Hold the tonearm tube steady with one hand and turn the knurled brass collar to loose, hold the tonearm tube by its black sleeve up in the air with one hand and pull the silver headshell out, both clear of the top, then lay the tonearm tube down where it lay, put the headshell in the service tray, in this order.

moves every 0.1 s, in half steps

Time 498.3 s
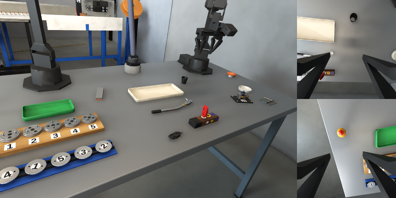C529 R368572371501600504590498545066 L571557466500600501590499544066

R500488497496500501500 L500484500496500501500
R510486503497504500500
R526484510497508500500
R561484524502518499500
R601482536505526496500
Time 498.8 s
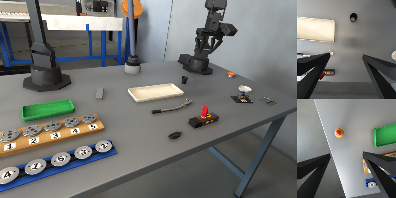C529 R371573372501600505591497540066 L571557466500600501590499544066

R638480545508536494500
R665484550510544493500
R678488555512548493500
R686492559515550493500
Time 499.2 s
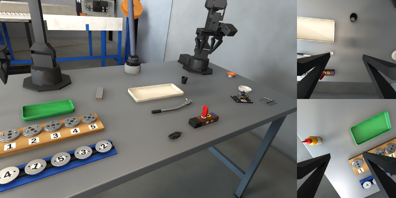C529 R393574378506599512598492517066 L571557466500600501590499544066

R689490556515550493500
R693490551514552492500
R697490550514552492500
R702494549515550491495
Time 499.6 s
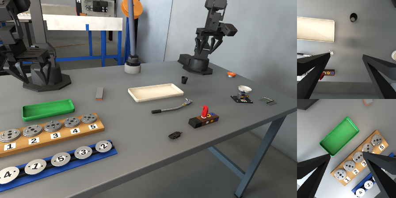C529 R422574386513597519598489486066 L571557466500600501590499544066

R705504550515548491500
R700514550514546489490
R695526554513542490500
R694534555513540490494
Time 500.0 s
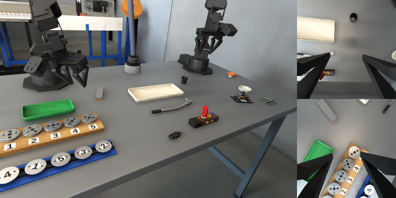C529 R452577393522595523590489458055 L571557466500600501590499544066

R695540557511540491500
R696542558511540491495
R696542558511540491500
R694542558513538490495
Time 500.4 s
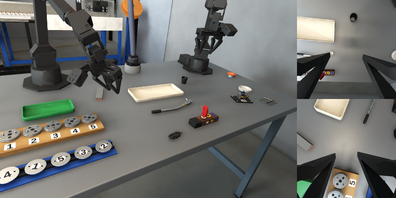C529 R480584402530593523578490438044 L571557466500600501590499544066

R688540555513540490500
R682538549514544489500
R665534544514548489500
R645530537516550488500
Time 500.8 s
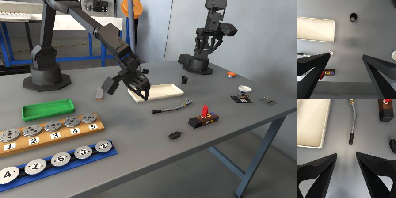C529 R507592409538590522560494420039 L571557466501600501590499544066

R612522530514546489500
R579514520513536490500
R550502509507524492500
R531494504502514493500
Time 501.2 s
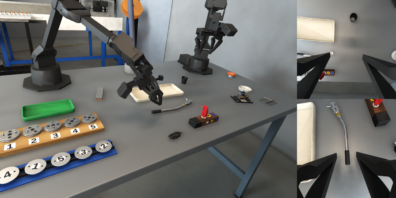C529 R520597413545587520542499409039 L571557466501600501590499544066

R520488500501508494500
hold
hold
hold
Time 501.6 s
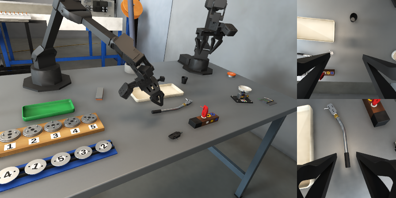C529 R521598413546587519539500408039 L571557466501600501590499544066

R510486497498502494497
R512494496496498495500
R509506495496496498496
R506522495496492501500
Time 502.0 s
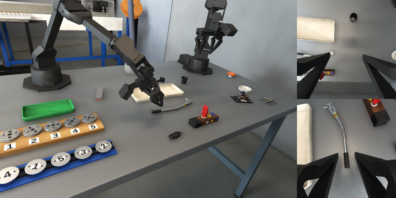C529 R521599413546587519540499408034 L571557466501600501590499544066

R505534496494492502496
R502540499497492502500
R501542502497494502500
R500534503
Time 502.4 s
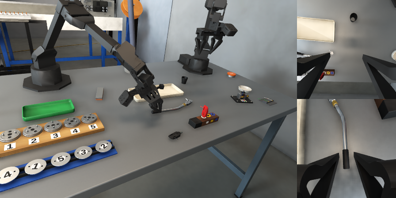C529 R521607413542588520543499410030 L571557466501600501590499544066

R500524503500500500500
R501512504
R502504503502500499497
hold
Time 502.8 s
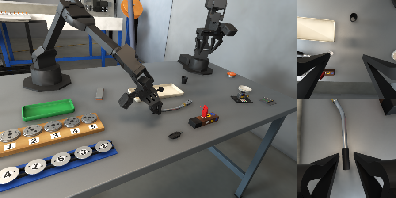C529 R521609413542588520543499410027 L571557466501600501590499544066

hold
R502502506500500500500
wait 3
R500502510501500502495 L495492494494506495500
R500502513501500502473 L489498486493512488496
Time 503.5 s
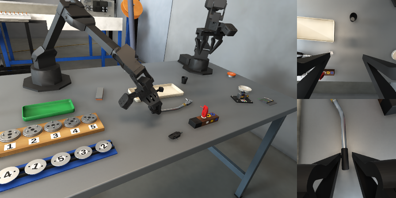C529 R521609412543588519543499410018 L571557465502600501590498544066

R498502514502498503500 L477502477489524473500
R499496516503498500500 L466508468484536459492
R508462514499498496500 L452508461479552443500
R517424509495498491500 L442508454475564428496
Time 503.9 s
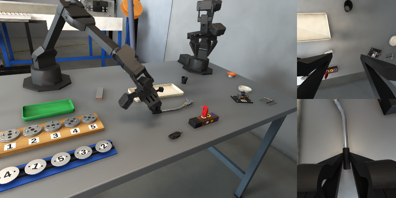C529 R521609413543588520543499410012 L567560462524597492594479527054

R519400508494496489500 L437512450475570421500
R518378501 L435514449475570418496
R517352489493494485500 L433514448475570418500
R513336485493490485500 L432514451475570418496
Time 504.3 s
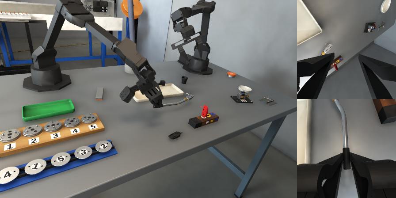C529 R521601414542589521545500411012 L558563454554577466581442498046

R511318484495486486500 L429512451476570420500
R510308487493482488500 L428510452475570421496
R511330489497482492500 L428510449473568420500
R511362489498482497500 L430512448472564418500
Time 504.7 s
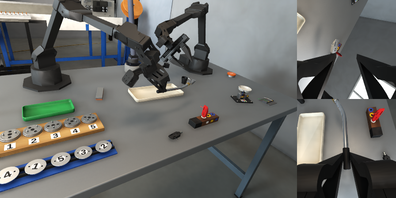C529 R522582413540588525553500415012 L547566447563545436547413484041

R509392488498486497500 L441512452473552425500
R506426488499490498500 L453510458473538435500
R504456492 L470502465476522453500
R502468493 L482494471480512470500
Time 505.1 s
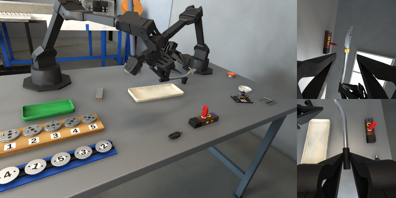C529 R523572411538588527558500419012 L541569441558515420512401490041

L493490480485504484500
L499486486
hold
hold
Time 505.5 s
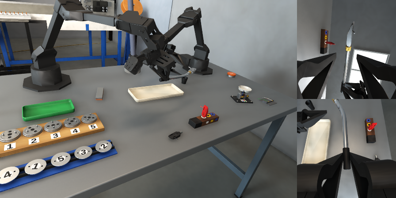C529 R523571411538589527558500419012 L540569439558510419507400493041

hold
hold
R503480498 L504484492493500498497
L510488487492500493495
R503476498498500494500 L517490479493500490500
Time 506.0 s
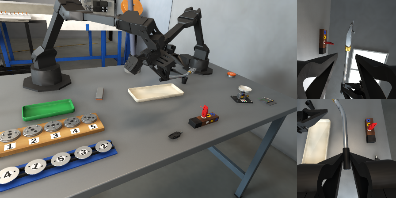C529 R523571411538589527558500419012 L541569438558507419505400495036

R502474499 L523494475493502490497
R502472499 L529492472493502490500
R502468499 L529490472
R502466499497500492500 L527482479495502496500
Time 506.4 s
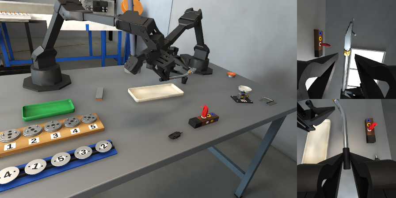C529 R523571411538589527558500419012 L545569434558503418500400497033

R502462499 L521476484494500499500
L515474491494500502500
L509472495
hold
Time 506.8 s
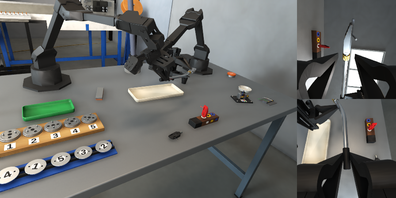C529 R523571411538589527558500419012 L547569433558502419499400497033

hold
hold
L502472499495502504467
hold
hold
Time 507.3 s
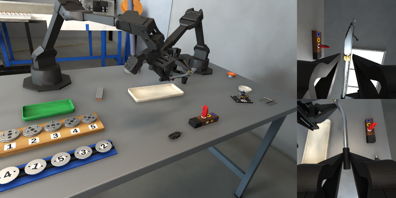C529 R523571411538589527558500419012 L547569433558502418499400497019

hold
hold
hold
L502460499495500509500
L503444498497500520500
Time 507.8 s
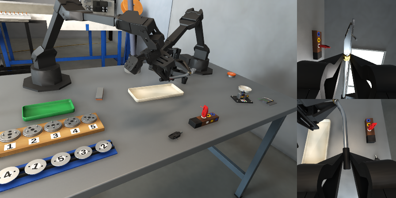C529 R523571411538589527558500419012 L547570433558503418500400496013

L503438498508500537500
L505434496521500557500
L508436497534500574500
L508438497542500591500
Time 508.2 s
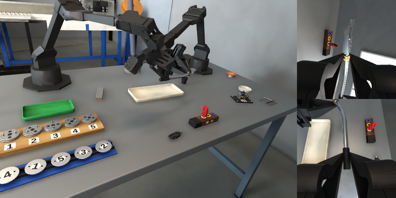C529 R523571411538589527558500419012 L547570433554531422524405479013

L509440495548500602500
L508440494553498611500
L506454495557496613500
L505478494561494609500
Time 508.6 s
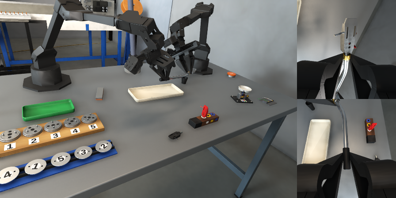C529 R523571411538589527558500419012 L548570433526578443565442451013

L504492495562494606500
L502492496562494604500
L498494497563494605500
L496492498567494610500
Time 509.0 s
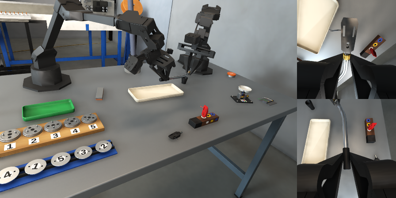C529 R523571411538589527558500419012 L548572433479595476582504443013

L494490499567496613500
L494486499565496611500
R502462503 L494484499560496605500
L496480498557496597500
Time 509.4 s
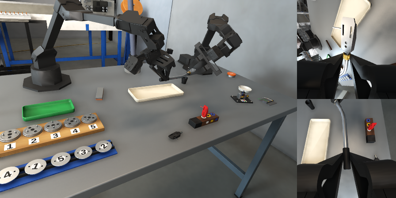C529 R523571411538589527559500419012 L547572434431572507563565458013

L496480498548496582500
L499478498536496563500
L500478497522498541531
hold
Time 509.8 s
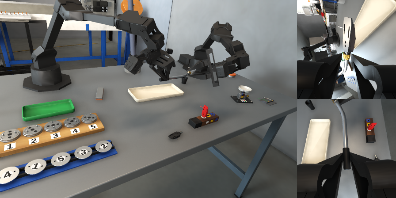C529 R523571411538589527558500419012 L547572434412544518539589475023

hold
L500482497499500506500
hold
L500482497
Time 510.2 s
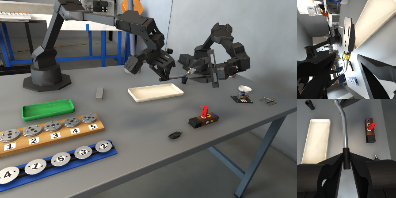C529 R523571411538589527558500419012 L547572434411541519537590477044

L499472498490500497500
L498456501480500487500
L500448503466500468500
L500440503451500447500
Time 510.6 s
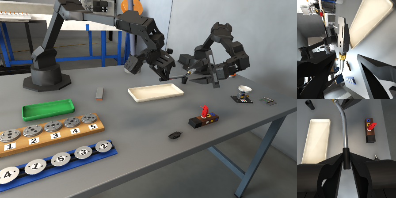C529 R523571411538589527558500419012 L547574434415550517545585473044

L500430503437502428500
L501432502428502409500
L503436500423502400500
L503436500418502394500
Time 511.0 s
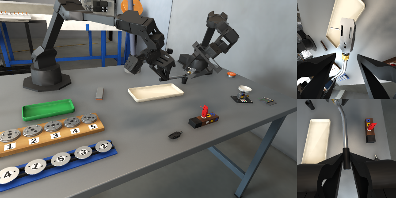C529 R523571411538589527558500419012 L548572434449586496576543451044

L503436498416502393500
L502436499412504389500
L499446498413506387500
L493466498419510385500
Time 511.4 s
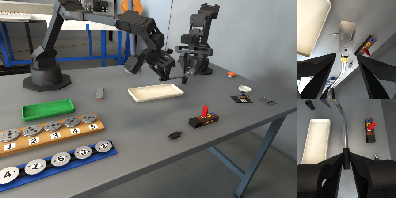C529 R523571411538589527558500419012 L549572433505591459580472447044

L489476496423510387500
L488472497425512389500
L486470498427510392497
L487480500434510397500
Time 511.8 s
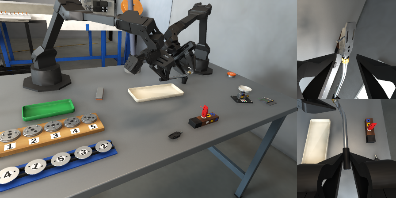C529 R523571411538589527558500419012 L549571433547553430545417467041

L486482501444508414500
L487482500457508437500
L490484500471506459500
L494486499482504476500
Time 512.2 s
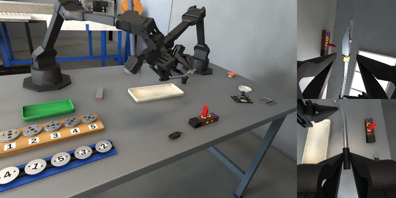C529 R523571411538589527558500419012 L547570433557519420514402486041

hold
L497490500492500493500
hold
hold
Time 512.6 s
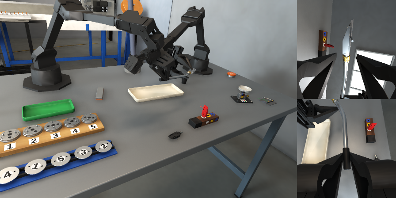C529 R523571411538589527558500419012 L547570433557515419509401489041

hold
L493492500497502502482
L491494502498502507460
hold
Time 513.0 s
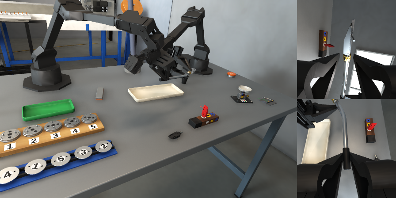C529 R523571411538589527558500419012 L547570433557515419510401489024

L493494500
hold
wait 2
L496486501496502505500
L496464498497500512500
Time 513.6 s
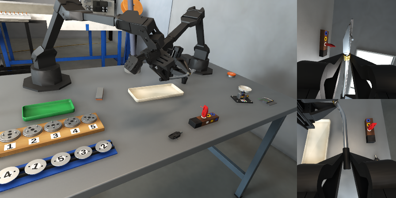C529 R523571411538589527558500419012 L547571433557516419511401489013

L499444496500500526500
L502436496511500544500
L505432496526502563500
L505432496535502582500
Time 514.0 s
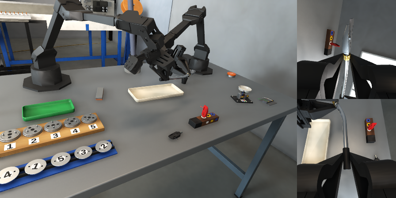C529 R523571411538589527558500419012 L547571433554532422526406479013

L506434495543502595500
L506436495548500605500
L506442495553500611500
L505462496557498610500
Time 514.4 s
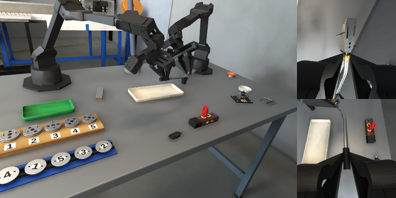C529 R523571411538589527558500419012 L547571433528575440563438453013

L502484496562496606500
L500488500563496608500
L497494500566496608500
L496494501566496608500
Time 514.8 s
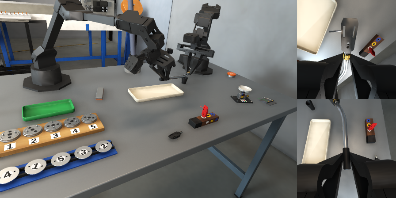C529 R523571411538589527558500419012 L548572434481594472582500443013

L494492499564498607500
L494488499560498600500
L493486498552498591500
L493484498540498572500
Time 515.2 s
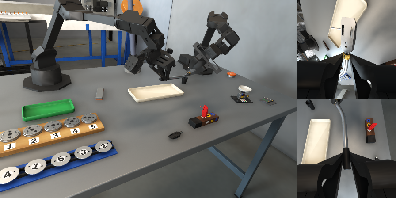C529 R523571411538589527559500419012 L547573434435576503567559454013

L495482496529498551531
L496480495516498531500
hold
hold
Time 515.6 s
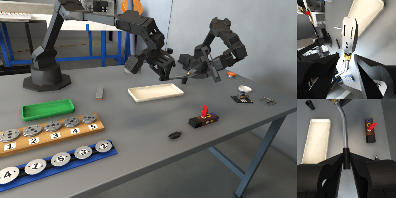C529 R523571411538589527558500419012 L547573434421560512553577465035

hold
hold
L499478496494500502500
L499456496484500492500
L501434494473500481500
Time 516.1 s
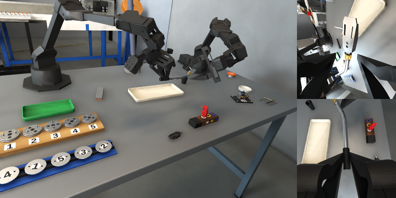C529 R523571411538589527558500419012 L547573434420559512553578465044

L506424498456498459500
L511408504439498444504
L515404513425496432500
L517412522418494429506
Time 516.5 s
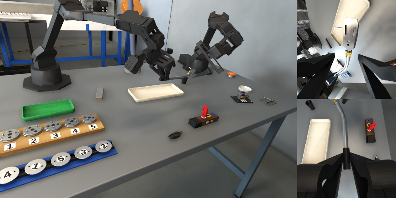C529 R523571411538589527558500419012 L549570434439579497570553452048

L516422531420492438500
L512430536427494450500
L509442531444496467500
L505452524461498479500
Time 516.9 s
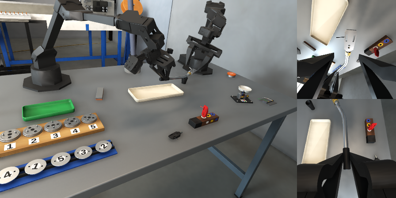C529 R523571411538589527558500419012 L551566438465587466582511444050

L503458513
hold
L501458504
hold
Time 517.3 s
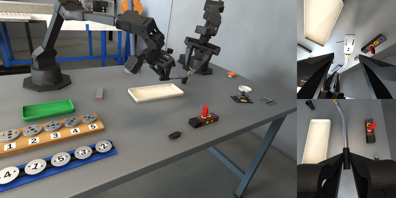C529 R523571411538589527558500419012 L552566439470587461582503443050

hold
hold
L502482503496500505495
L505508504503502508487
L508520504506502511500
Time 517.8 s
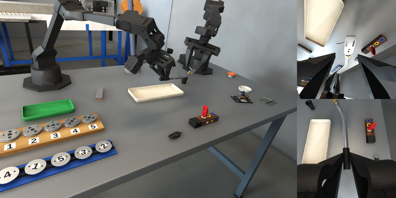C529 R523571411538589527558500419012 L552567439468587461582505443040

L510526500507500512495
L508526501506500511500
L506518501
hold
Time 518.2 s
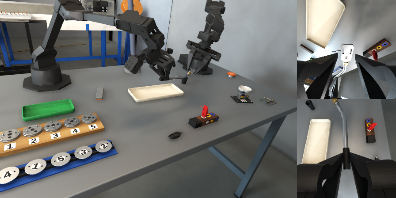C529 R523571411538589527558500419012 L553571440464586465581511443035

hold
hold
L500496497498500501465
hold
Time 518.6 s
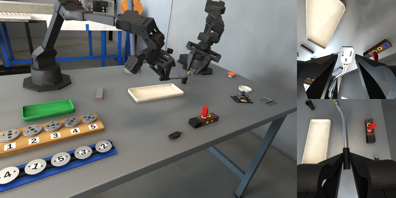C529 R523571411538589527558500419012 L553572440463586465581512443035

hold
hold
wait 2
L502490499
L504474502494500502500
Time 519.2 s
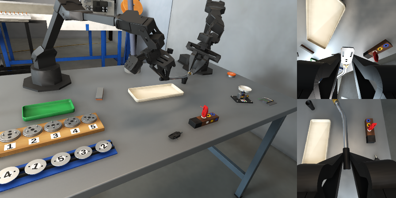C529 R523571411538589527558500419012 L553572440463586465581512443019

L505458506490500503500
L510454513
L515452519488500501500
L522452526
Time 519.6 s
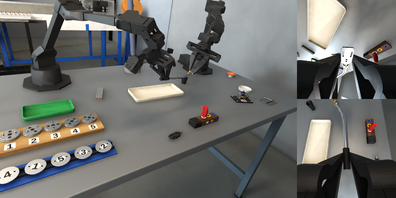C529 R523571412538588527558500419012 L554572442463586466581512443019

L525454529
L523456530
L521460527
L513460520
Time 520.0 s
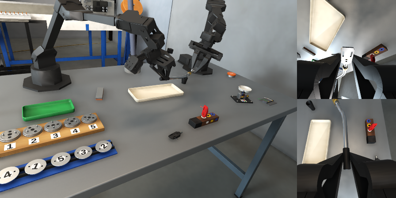C529 R523571412538588527558500419012 L557572446463586465581511443019

hold
L505460506
hold
hold
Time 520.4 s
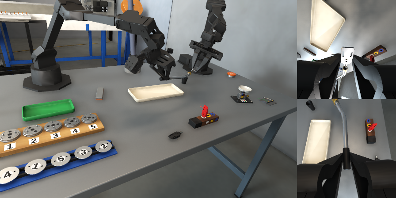C529 R523571412538588527558500419012 L558572447463586465581511443019

hold
R497464500495502491500 L494466502
R497468502494504489500 L485472507487500500500
R495492506496508488500 L465482514
R496514508495512486500 L444496523488500497500
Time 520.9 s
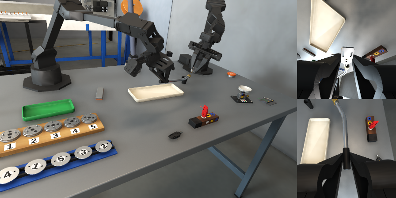C529 R522575412538589527557500418012 L556573448464586464581510443019

R500554510497514490500 L426522529489500496500
R502592509499518496500 L414546536491502492500
R499606508499518498500 L409552539491502492500
R497614510500516500500 L408554541491504492500
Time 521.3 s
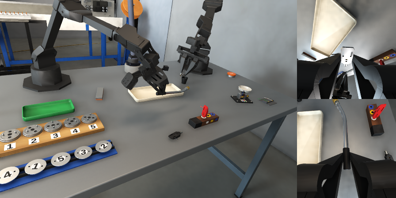C529 R522589413541588523550499413012 L545580453467586462582506443019

R495608509500514500500 L409554539491504492500
R496590508500510500500 L414550539491504492500
R499562506 L424548533492504493500
R502540503 L438548528494504495500
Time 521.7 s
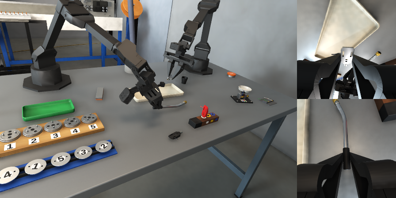C529 R521605414541589520544500410012 L532589459471586459582500442019

R503524500 L458546517
R503512500500500497516 L476542508496502498500
L488532501
R502494499 L494524499
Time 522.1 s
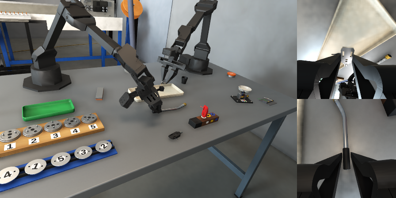C529 R521609414541589520544500410022 L528596461472586458581498441019

R505452494497502492500
R509408485493502488504
R499370478492502486500
R485338471492502486506
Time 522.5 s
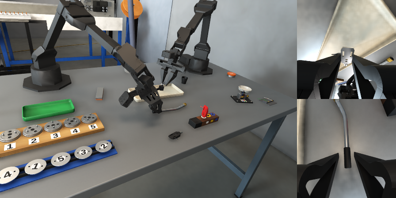C529 R520606414541589520544500410031 L527598461472586458581497441019

R466328466493502488500 L497496500
R450338465495502491503
R452354464
R460374468494500492500
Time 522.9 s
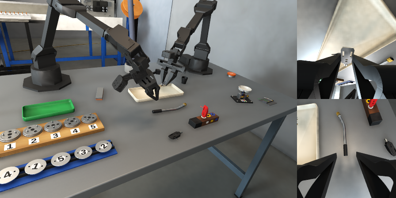C529 R514588409542588520543499410040 L527598461472586458581497441019

R477400477
hold
R501432492
hold
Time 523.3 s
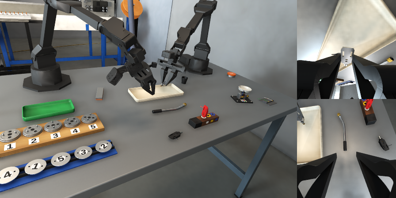C529 R510583407541589520544500410040 L527599461472586458581497441019

hold
R505442494 L496498495
L494502492
L493512490
L493518488500500500500
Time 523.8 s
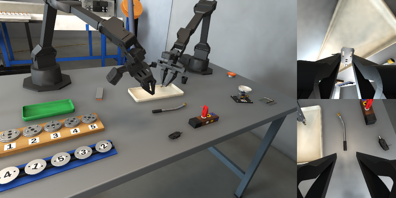C529 R510583407541589520544500410040 L528600461473587458581497441019

L493522490500500500500
L495522494502500499500
L498516497
L496510498500502500514
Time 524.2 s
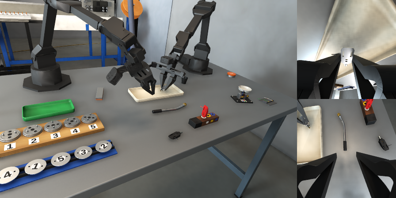C529 R510583407541589520544500410040 L528605461474588460581497441019

L496502498
hold
hold
L498490497497500502500
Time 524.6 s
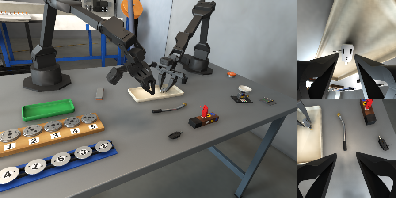C529 R510583407541589520544500410040 L527606462474588461581498441033

L495458491492500503500
L495424486489500506500
L502396493489498506500
L514368502490498507506
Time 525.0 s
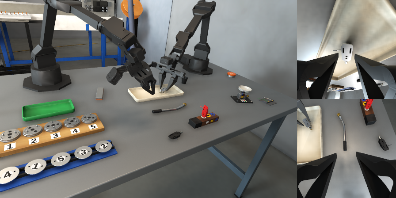C529 R510583407541589520544500410040 L528604462474589461580497441033

L532348518
L548344533492498503503
L550360539
L541386534
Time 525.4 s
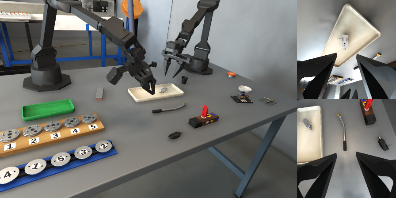C529 R510583407541589520544500410040 L533586466474588460581497441040

L526420520
hold
hold
hold
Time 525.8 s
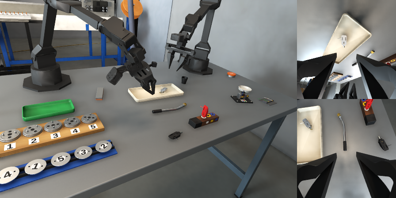C529 R510583407541589520544499410040 L536580469475588460581497442040

L503468500
hold
hold
hold
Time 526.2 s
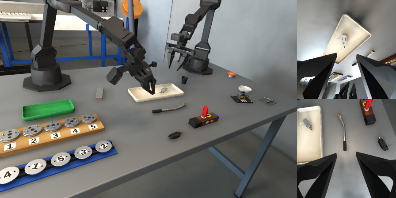C529 R510583407541589520544499410040 L536580469475588460581497442040

hold
hold
hold
hold
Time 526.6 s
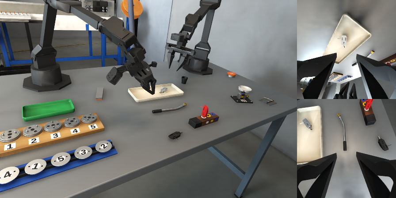C529 R510583407541589520544499410040 L536580469475588460581497442040

done
